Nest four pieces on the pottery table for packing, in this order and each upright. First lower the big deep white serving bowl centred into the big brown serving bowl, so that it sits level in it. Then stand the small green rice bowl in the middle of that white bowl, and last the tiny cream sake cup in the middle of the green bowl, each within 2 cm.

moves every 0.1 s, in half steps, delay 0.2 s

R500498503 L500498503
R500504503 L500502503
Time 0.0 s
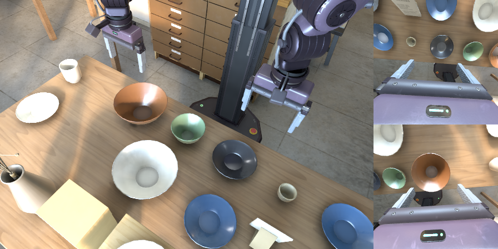C552 R457626407500600500417500555110e505584478 L550616345500600500417500555110e616518366

R500516503e495516496 L500514503e494518498
R499530504e496534495 L499530504e494534498
R499542502e495542496 L499544504e494546498
R499552502e489542502 L499550502e491548498
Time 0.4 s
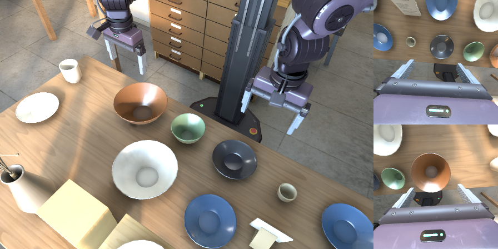C552 R457629407500600500417500555110e504586478 L551618346500600500417500555110e616519366

R500550503e490540503 L499548502e493546500
R500540503e494538498 L500540503e494542498
R499536504e495538496 L499536504e496540499
R499536504e495538496 L499536504e496540499
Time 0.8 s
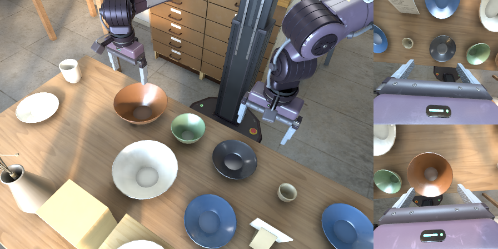C552 R457640407500600500417500555110e504595479 L550629345500600500417500555110e615529366

R500538503e495538496 L500536503e496540499
R499536502e496538495 L500536503e496540499
R499528502e499538492 L500528503e498536499
R500512503e500524493 L500512503e498522499
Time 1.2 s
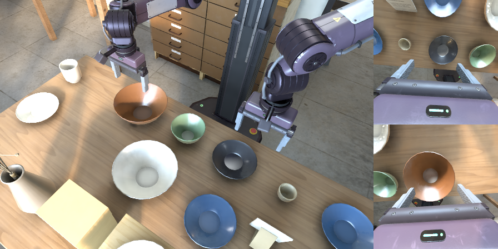C552 R457648407500600500417500555110e504604479 L550638345500600500417500555110e615538366

hold
hold
hold
hold
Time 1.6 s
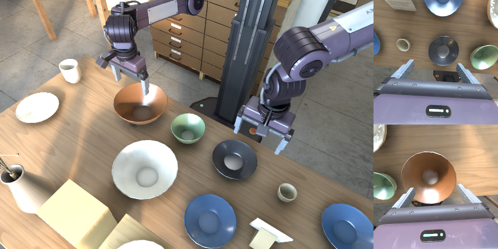C552 R457651407500600500417500555110e505609478 L550640345500600500417500555110e616543366

R513502475491522496460
R528504449483542493460
R535506439480550493460
R532506439480550493500
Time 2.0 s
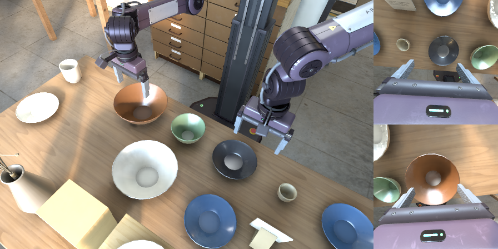C552 R459651403502600496424504564110e505609478 L550641345500600500417500555110e616543366

R532506439479550492460
R531504441479550492460
R531504441480550493462
R530504440480550493500
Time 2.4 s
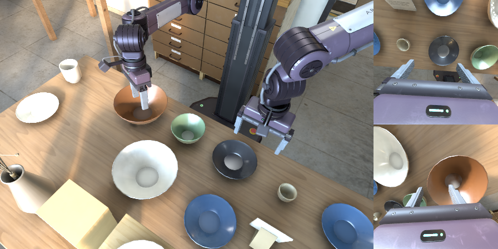C552 R466653389503598480454519587058e505609479 L551641345500600500417500555110e616543366

R530504440479550492500
R528502441479550492500
R528502441479550492500
R526502445480546493500
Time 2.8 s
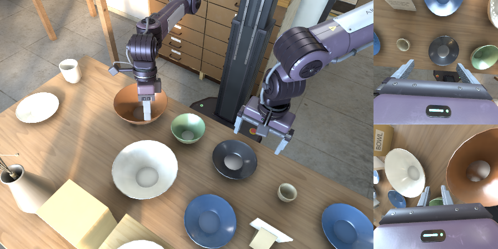C552 R473654375498594466491534594028e503610480 L550641345500600500417500555110e616543366

R515500469488528496500
R506498492
hold
hold
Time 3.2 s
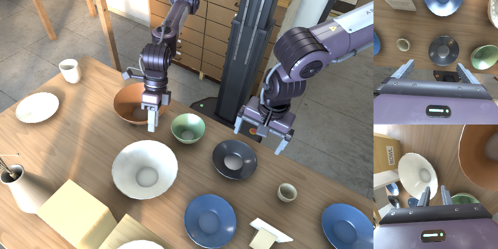C552 R477655366491590458517543589028e502609478 L551641345500600500417500555110e616543366

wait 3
R499498504
hold
hold
R500498503
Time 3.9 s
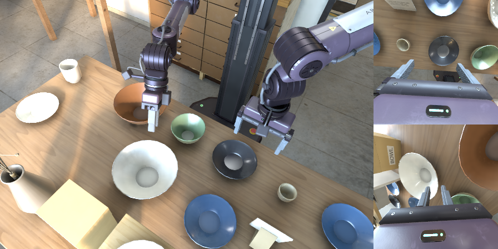C552 R477655366492590457517544588028e502609478 L550641345500600500417500555110e616543366

hold
R499514494500502500500e488496489
R497544480
R495560474
R496552475
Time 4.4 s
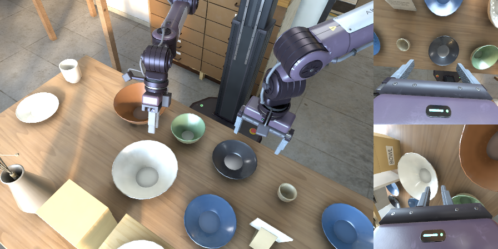C552 R477657364491590458518543588028e501609478 L551641346500600500417500555110e616543366

R497538483
R497526490
R498514496
R500504500
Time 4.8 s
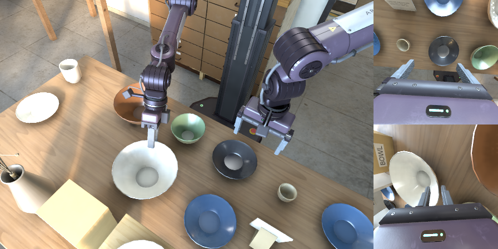C552 R476668359491590458518543588028e500607471 L550641345500600500417500555110e616543366

hold
hold
R500498503500500500472
hold
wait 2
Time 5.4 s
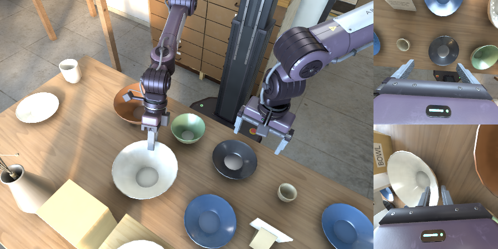C552 R476670358491590458518543588028e500606470 L551641345500600500417500555110e616543366

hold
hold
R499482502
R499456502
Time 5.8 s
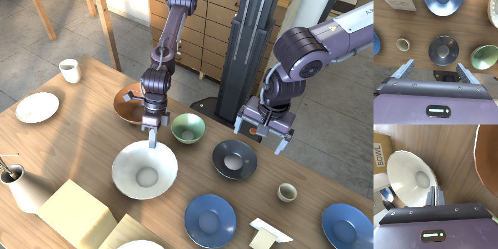C552 R476670358491590458518543588003e500606470 L550641345500600500417500555110e616543366

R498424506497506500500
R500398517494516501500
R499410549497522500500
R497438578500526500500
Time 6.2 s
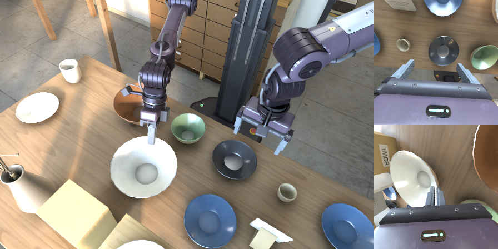C552 R476661358490590458519543588007e500606471 L550641345500600500417500555110e616543366

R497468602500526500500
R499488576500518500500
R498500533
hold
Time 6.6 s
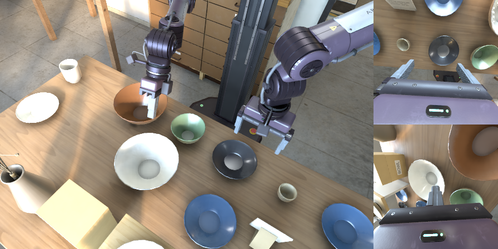C552 R476646373483590459535544583000e499611485 L551641345500600500417500555110e616543366

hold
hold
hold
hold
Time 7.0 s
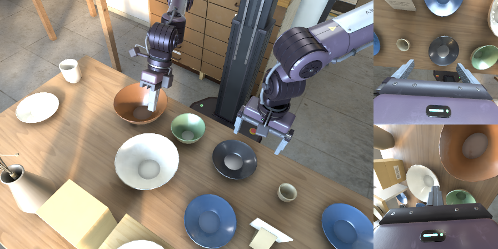C552 R476646377482590460537544582000e498611488 L550641345500600500417500555110e615543366

R511528486500476500528
R520554470500456500500
R517540477500468500500
hold
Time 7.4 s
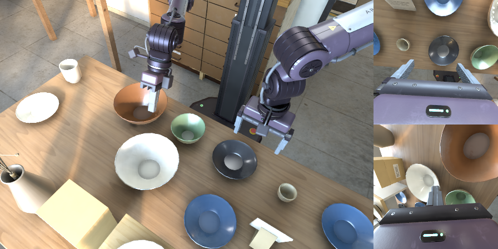C552 R476649376484590459531544584000e500611487 L550641346500600500417500555110e616543366

R500498503498498499500
hold
hold
hold
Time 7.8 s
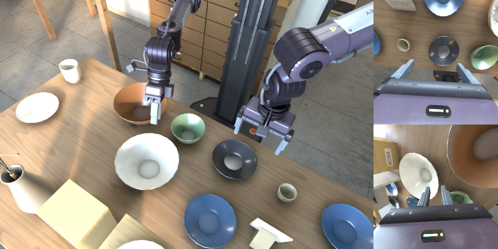C552 R479654372491590457519544588028e504611485 L551641345500600500417500555110e616543366

hold
R498532486500502500500
R496562472500504500500
R496562472
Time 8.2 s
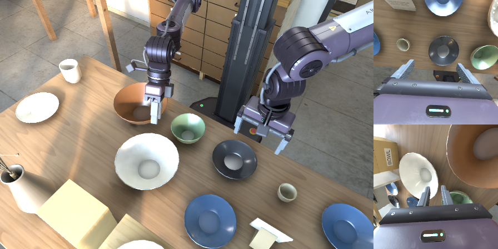C552 R479654373491590457519544588028e504611485 L551641345500600500417500555110e616543366

R495546479
R498534486
R499522492
R498510499
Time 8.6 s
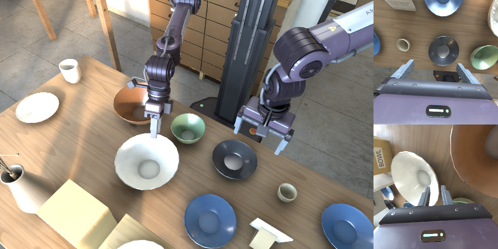C552 R478667366490590458520543588028e503609478 L550641345500600500417500555110e616543366

hold
hold
R499498502500500500472
hold
hold
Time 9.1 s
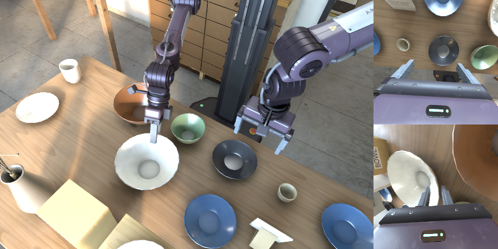C552 R478670365490590458520544588028e503609477 L551641345500600500417500555110e616543366

hold
R500498503
hold
hold
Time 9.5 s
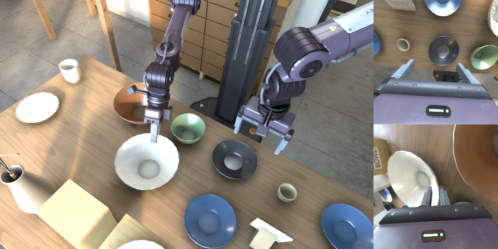C552 R477670365490590458520543588011e503609476 L550641345500600500417500555110e616543366

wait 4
R499496502
hold
hold
R499470502
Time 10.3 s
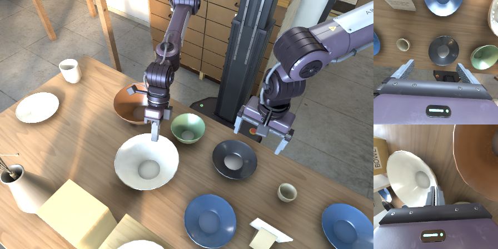C552 R478670365490590458520543588003e503609476 L550641345500600500417500555110e616543366

R499440504
R497412510494504501500
R497400528496508502500
R491412556496508502500
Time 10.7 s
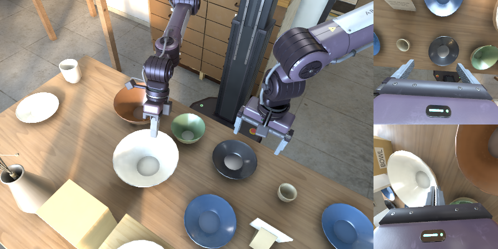C552 R477662365490591459521542588003e503609477 L550641345500600500417500555110e616543366

R488440583497508500500
R487470602497510500500
R486484609497510500500
R485494611497510500500
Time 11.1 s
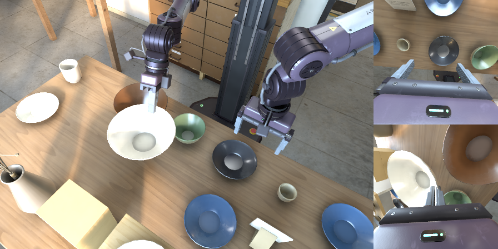C552 R476646379487590459527543586003e503612487 L551641345500600500417500555110e616543366

R486496609497508500500
R486498609499508502500
R486498609499510502500e537484592
R487498602497510500500e548478580
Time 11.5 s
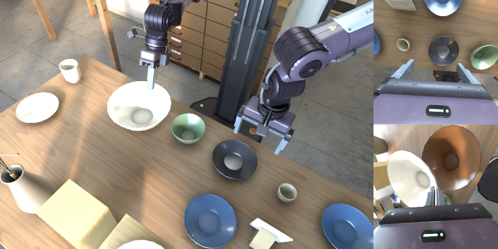C552 R473646403485590460533543584003e508613507 L550641345500600500417500555110e616543366

R487498588497508500500e555476560
R492496551e535484531
R498496516e508496509
Re499500502
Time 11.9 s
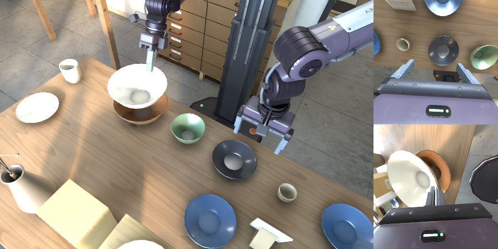C552 R471646423483591461538543582003e519608525 L550641346500600500417500555110e615543366

R498496499498500503500e500500500
R499496502495500504500e503498500
hold
hold
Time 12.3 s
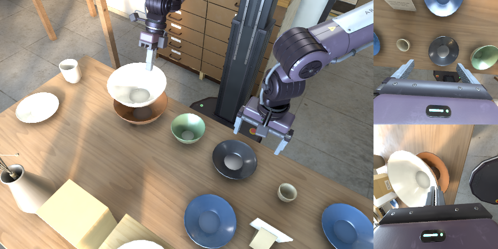C552 R471646423482590461538543582003e519608526 L550641345500600500417500555110e615543366

R500494503
hold
R500518500
R499556502496502502500
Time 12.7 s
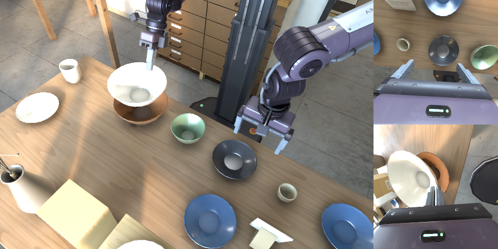C552 R471646424482590461538543582003e520608526 L550641345500600500417500555110e615543366

R500574503
R500564503
R500544503
R500528503
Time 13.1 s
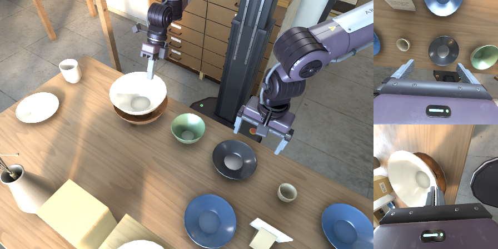C552 R470658423481590461538544581003e521607527 L550641345500600500417500555110e615543366

R500514503
R500504503
hold
hold
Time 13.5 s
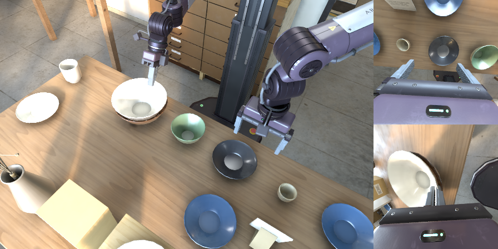C552 R470664423481590460538544581003e522607526 L550641345500600500417500555110e615543366

hold
R499498502500502500519
hold
hold
hold
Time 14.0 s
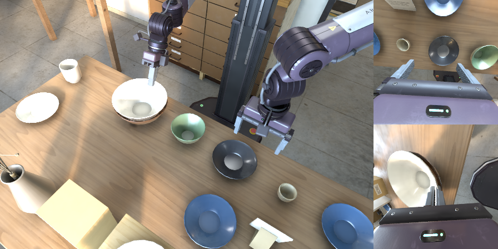C552 R471665423481590461538544582003e522607526 L551641345500600500417500555110e615543366

hold
hold
hold
hold
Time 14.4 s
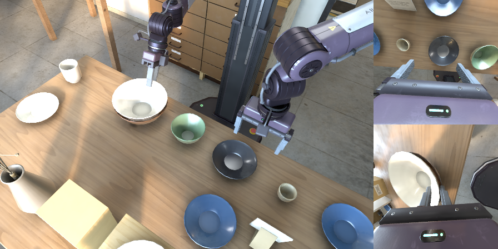C552 R470665423481590460538544581022e522607526 L550641345500600500417500555110e615543366

hold
hold
R500500503
R500502503
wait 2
R515460513501498498506e495494516
R533426517501494498500e485490531
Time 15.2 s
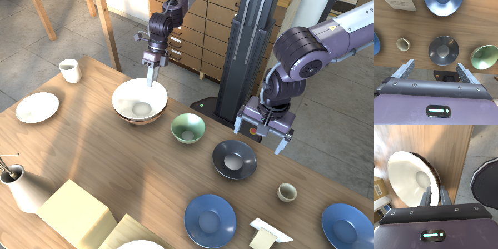C552 R471665423481590460538544581022e522607526 L550641345500600500417500555110e615543366

R556438489504490498500e447502515
R575470456507486498500e413518483
R579492437508484499500
R578506431510484497500
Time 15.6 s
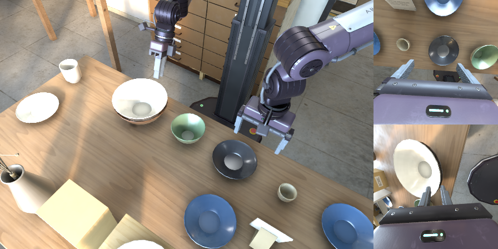C552 R480654422484591462534542584028e517606531 L551640346500600500417500555110e615543366

R578510428508484496500
R579508429508484496500
R576506434507486498500
R566506442505488496500
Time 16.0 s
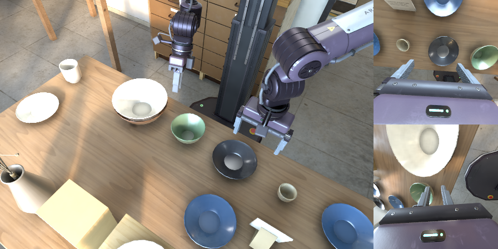C552 R497655406490594467525535590028e501611517 L550641345500600500417500555110e615543366

R538504466502492497500
hold
R500498503
hold
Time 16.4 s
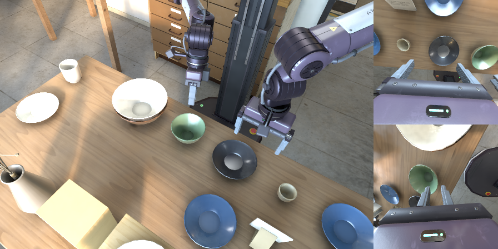C552 R508657396494595470518531593028e501613502 L551641345500600500417500555110e616543366

R499504502
R498534493
R497562483500502500500
R496564482
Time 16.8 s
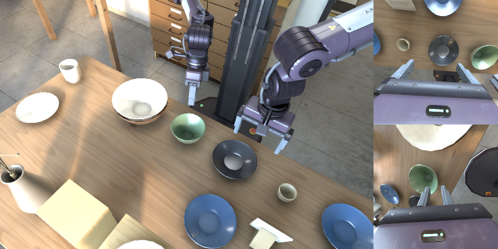C552 R508658395494595469518532593028e502613502 L550641346500600500417500555110e615543366

R497550488
R498534493
R498522496
R498512499
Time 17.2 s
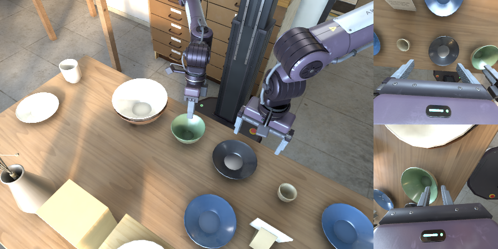C552 R507671392494595470519531593028e506613499 L551641345500600500417500555110e615543366

hold
hold
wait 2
R499498504500500500472
hold
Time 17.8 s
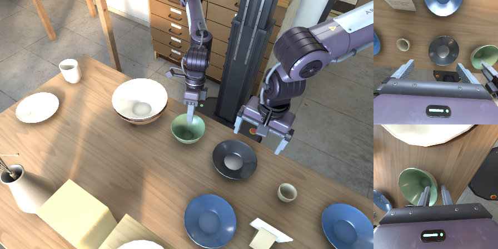C552 R507673391494595469519531593028e507613498 L550641345500600500417500555110e615543366

hold
R499498502
hold
hold
R499494502
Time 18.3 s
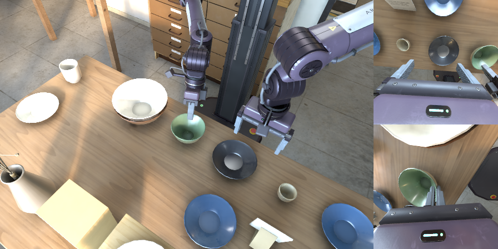C552 R507673391494595469519531593003e507613498 L550641345500600500417500555110e615543366

R499472502
R499442502500502500500
R496416502500516500500
R490404507499530502500
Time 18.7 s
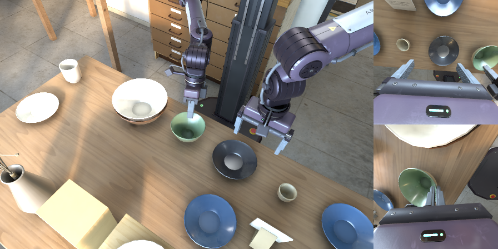C552 R507669391494595470519531593003e507613498 L550641345500600500417500555110e615543366

R467410521499534502500
R445426534498536499500
R427452545498538499500
R414476553500538500500
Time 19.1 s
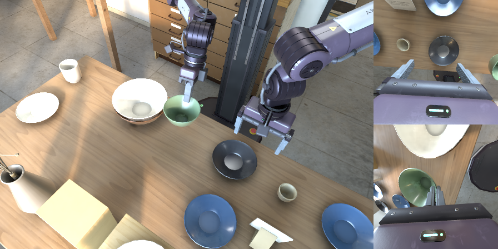C552 R502650394487595472538531587003e496612496 L551641345500600500417500555110e615543366

R407490555500538500500
R410496555500538500500e482494541
R415498551500536503500e487494538
R427498545500530503500e490496527
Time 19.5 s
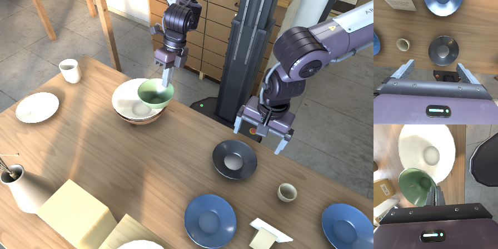C552 R483646405480595476562531572003e487610503 L550641346500600500417500555110e616543366

R457498528500518500500e496498512
R486498512
R499498502499500502500
hold
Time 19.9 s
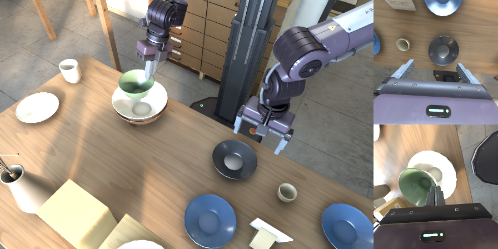C552 R471646412476595481574531560003e485609509 L550641346500600500417500555110e616543366

hold
R500532503500500503500
R500568503502502504500
R503576502
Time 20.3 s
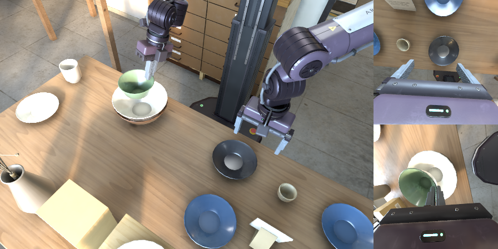C552 R471646412476595480574531560003e485609510 L550641345500600500417500555110e616543366

R503566502499502502500
R503550502
R500536503499500502500
R500524503
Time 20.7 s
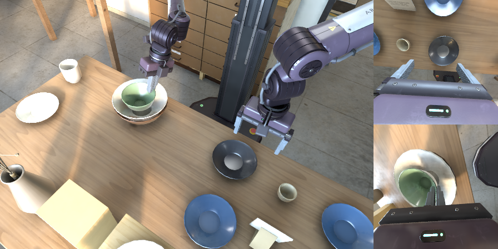C552 R471663412474595482574531559003e491611510 L550641345500600500417500555110e616543366

R500516503
R500508503
hold
hold
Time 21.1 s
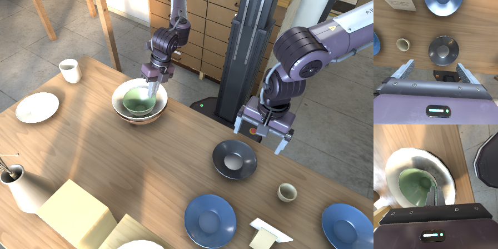C552 R471667412473595481574532559003e495612510 L550641345500600500417500555110e616543366

hold
R499502504501500498513
hold
hold
hold
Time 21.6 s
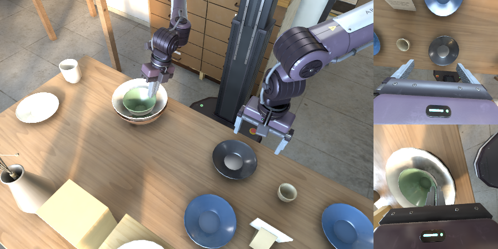C552 R471667412473595481574533559003e496612510 L550641345500600500417500555110e615543366

hold
hold
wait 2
R499454502 L532520484492510507462
R495410504 L566540464484522515500
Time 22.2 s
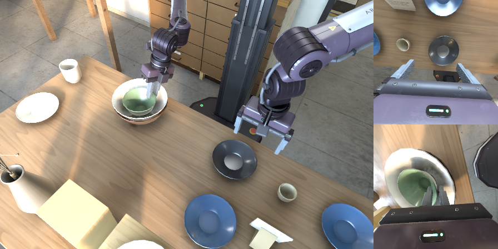C552 R471668412474595482574532559016e496612510 L550641345500600500417500555110e616543366

R479398515 L584548457481526519500
R461408529 L584546457481526519500
R439428542 L580546459481526519500
R422448552 L577546460479526519500
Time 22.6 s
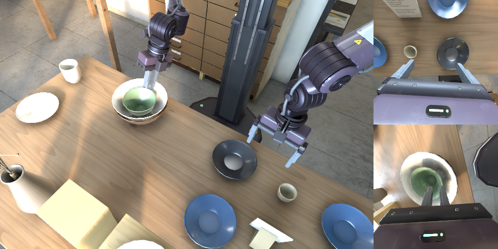C552 R469653413474595481574532559016e487610511 L562648339490599492425498566102e629545370

R414462559 L574544460480524517500
R412470559 L568538466484522515500e532502524
R412474559 L540520480490514510500e514498511
R409476559 L513504492
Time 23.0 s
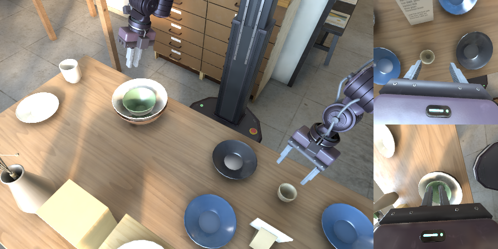C552 R454640424474595481574532559016e490610516 L579658329475595482439499579072e644547379

R408476561 L500498500
R410476561
R414476559
R425478551
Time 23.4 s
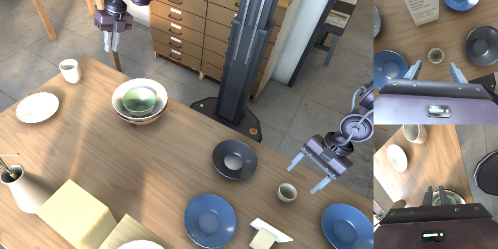C552 R434635437474595481574532559016e499612513 L584661326469593479444500583072e646546380

R456486530
R486496512
hold
hold
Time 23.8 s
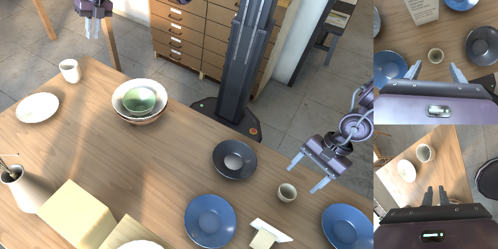C552 R419630446474595481574532559016e499613505 L584661326469593479444500583072e646547380

hold
R499500502
R497500500 L498498503
L496496505
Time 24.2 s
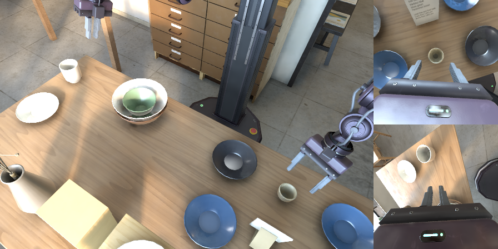C552 R419630447474595482574532559016e498613506 L584661326469593479444500583072e646546380

hold
hold
L500498503
hold
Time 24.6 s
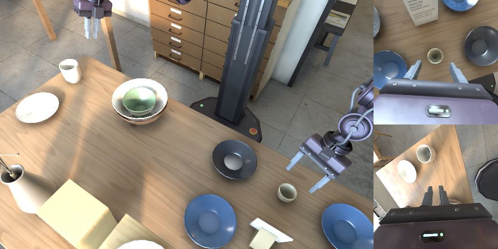C552 R419630446474595482574532559016e498613506 L584661327469593479444500583072e646546380

L496516499
L484548491
L478562489
L480554490
L488540493
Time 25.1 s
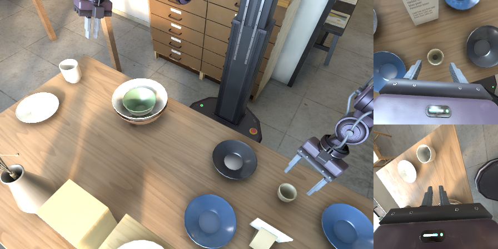C552 R419630447474595482574532559016e498613506 L582666325469593479444500583072e643549378

L492528497
L496514499
L497504500
hold
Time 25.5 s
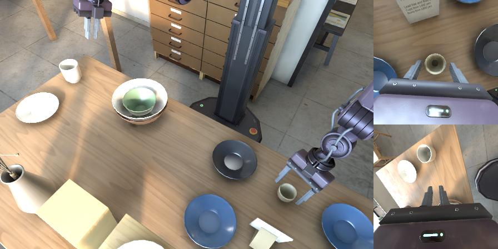C552 R419630446474595482574532559016e498613506 L579676323469593480444500583072e635555375

hold
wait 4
L502496501
hold
L500498503
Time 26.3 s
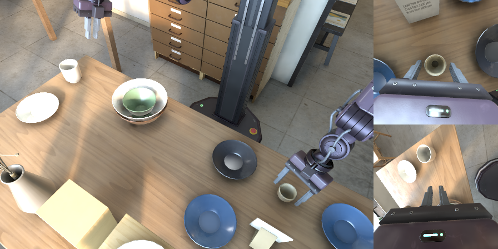C552 R419630446474595482574532559016e498613506 L579677323469593479444500583072e635556375

hold
L500498503499500502460
L499498502499500502460
L500498503500500500460
hold
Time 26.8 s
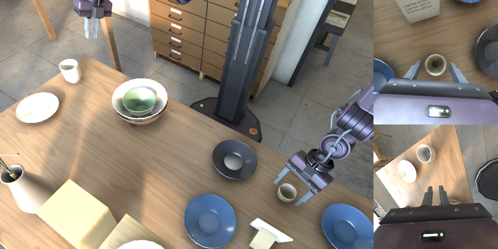C552 R419630446474595482574532559016e498613506 L579677323469593479444500583072e635556375

L500498503500500500460
L499498502500500500460
L499492502500500500490
L500470503498500499490
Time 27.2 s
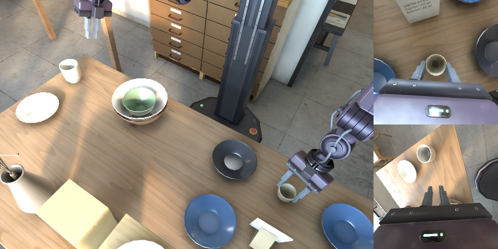C552 R419630446474595482574532559016e498613506 L579677323469593479444500583049e635556375

L500442503498500499490
L496414505500502500500e532456511
L488398509500506500500e532450511
L467408525500508500500e523464509
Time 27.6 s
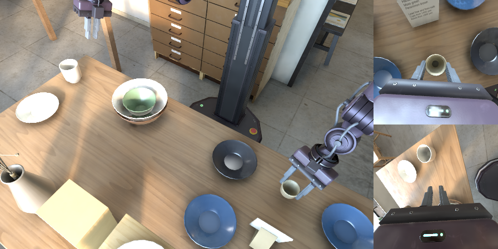C552 R419630446474595482574532559016e498613506 L579669323469593479444500583049e638552376

L441428543502508501500
L422454555500508500500
L412480562500506500500
L407494565500506500500
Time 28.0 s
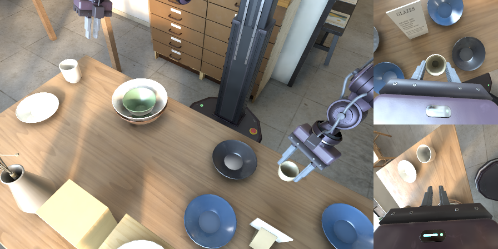C552 R419630447474595482574532559016e498613506 L570650329468593480449500586049e644544379

L407498565500508500500
L408498567500508500500e441508469
L410498568500508500500e435508470
L410496565500508500500e429512472
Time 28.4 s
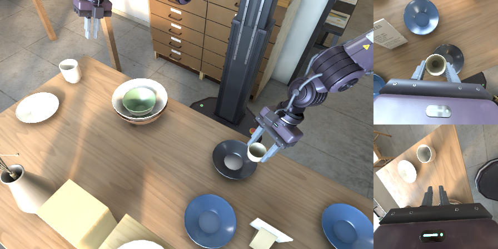C552 R419630446474595482574532559016e498613506 L550649343467593482453500588049e637546374

L410498565500506500500e422514475
L410498565500506500500e417516478
L410498565500508500500e416516483
L410498565500508500500e411518489
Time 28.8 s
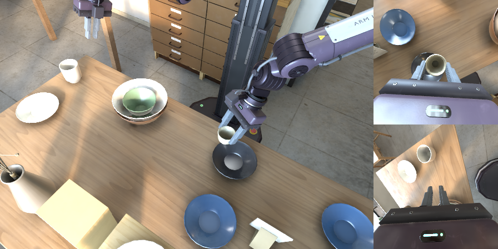C552 R419630446474595482574532559016e498612506 L530649358466593484458500591049e622548368

L410498565500506500500e406520495
L410498565500506500500e404518501
L411498563500508500500e405514507
L410496565500508503500e407516515
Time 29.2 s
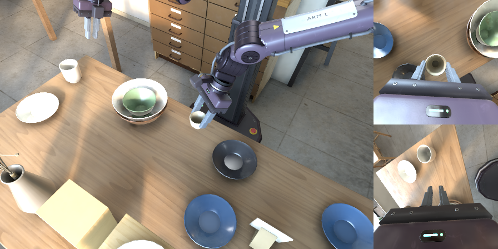C552 R419631447474595482574532559016e498612506 L509649372466593486463500593049e602552365

L410496565499508502500e406518523
L412498565500508500500e405516531
R502498501 L412498565500506500500e407514538
L411496563499506502500e410514545
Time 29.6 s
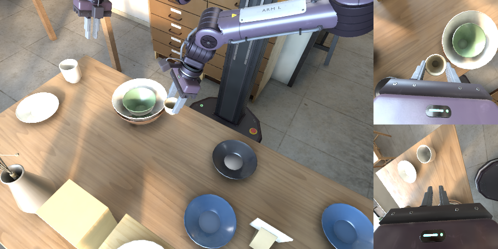C552 R419631447474595482574532559016e498613506 L489649386465593488469500595049e581556369

L414498563499508502500e413510550
L420498558500508500500e421506553
L433496550500506500500e435506551
L463496530e465504531
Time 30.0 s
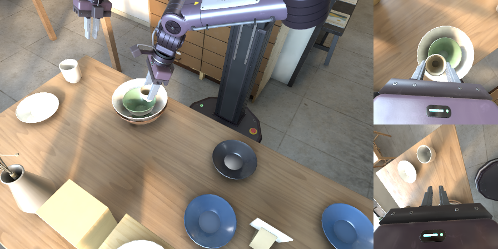C552 R418631447474595482574532559016e498612506 L469649400464593490474500597049e561559379

Le490504510
hold
hold
hold
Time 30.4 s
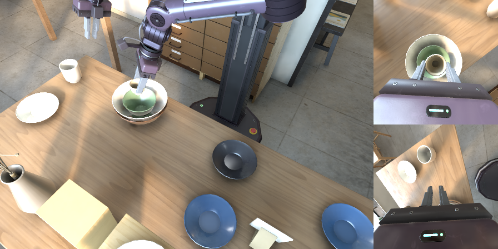C552 R418631447474595482574532559016e498612506 L462649406464593491476501597049e552559386

hold
hold
L503500500
hold
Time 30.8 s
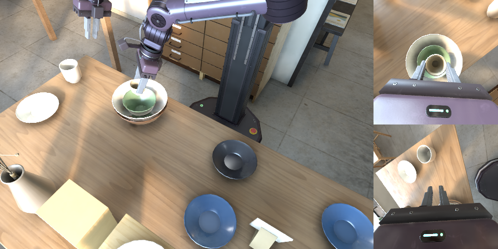C552 R418631447474595482574532559016e498613506 L462649405464593491476500597049e553560386

hold
hold
hold
L503542500
L501582498e490538527
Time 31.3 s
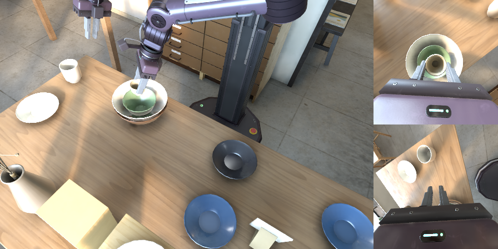C552 R418631447474595482574532559016e498612506 L462650405464593491476500597049e553560386

L501582498e489538529
L500560497e491530526
L501542498e495522521
L503526500e497514515
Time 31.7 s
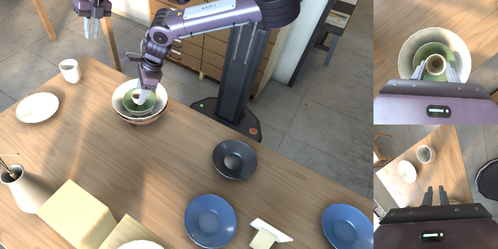C552 R418631447474595482574532559016e498613506 L461663405464593491476500597049e551566390

L504512501e496508509
hold
hold
hold
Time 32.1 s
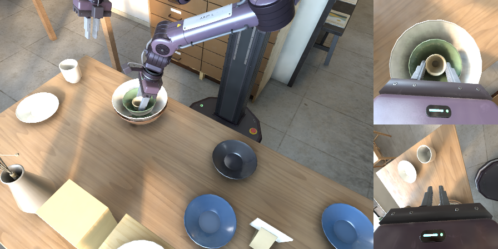C552 R418631447474595482574532559016e498613506 L461670404464593491476500597049e550569393

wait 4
L504496501500500500510
L504498501500500500509
L503498500
hold
hold
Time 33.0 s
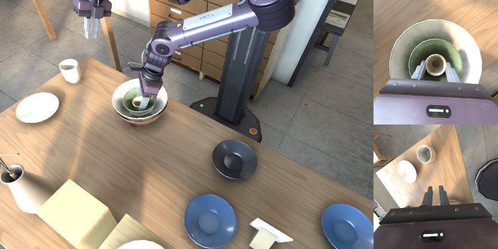C552 R418631447474595482574532559016e498613506 L461670404464593491476500597056e550569393

hold
L503474502
L503434502
L509406502e512454464
L520396503e517448460
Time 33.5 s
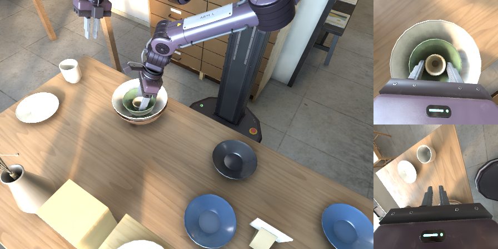C552 R418631447474595482574532559016e498613506 L461668405464593491476500597058e551568392

L530398507e524452461
L537400510e527456463
L542404511500500500500e527458467
L544410510e525460473
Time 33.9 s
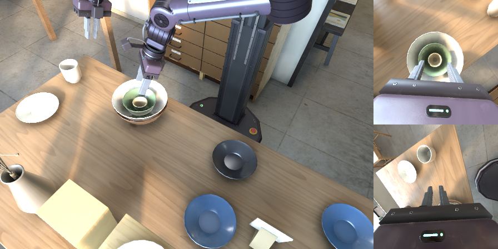C552 R418631447474595482574532559016e498612506 L465646405464593491476500597058e555558383

L537436510e519470481
L519470504
hold
hold
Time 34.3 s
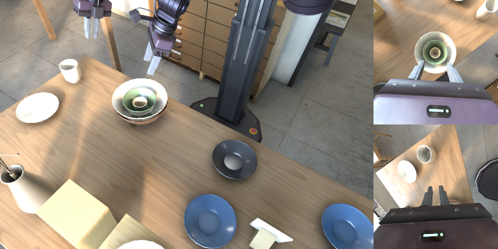C552 R419630447474595482574532559016e498612506 L473628407463592490476500597058e561549376

hold
hold
hold
hold
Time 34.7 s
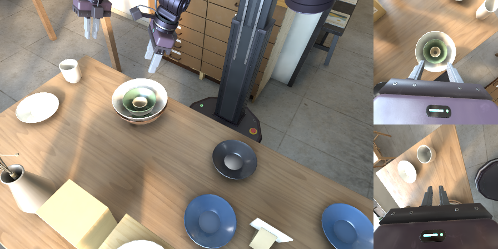C552 R418631447474595482574532559016e498612506 L473627407464593491476500597058e561549376

hold
hold
hold
hold
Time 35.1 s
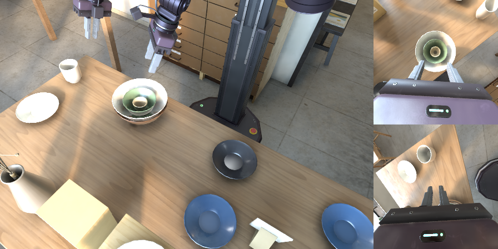C552 R418631447474595482574532559016e498612506 L473627407464593491476500597058e561549376

hold
hold
hold
hold
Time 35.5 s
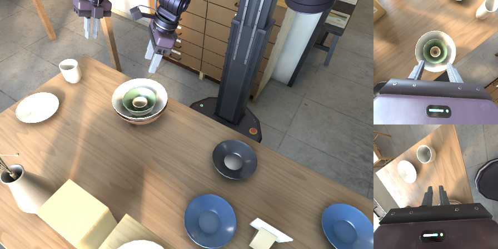C552 R418631447474595482574532559016e498612506 L473627407464593491476500597058e561549376

done
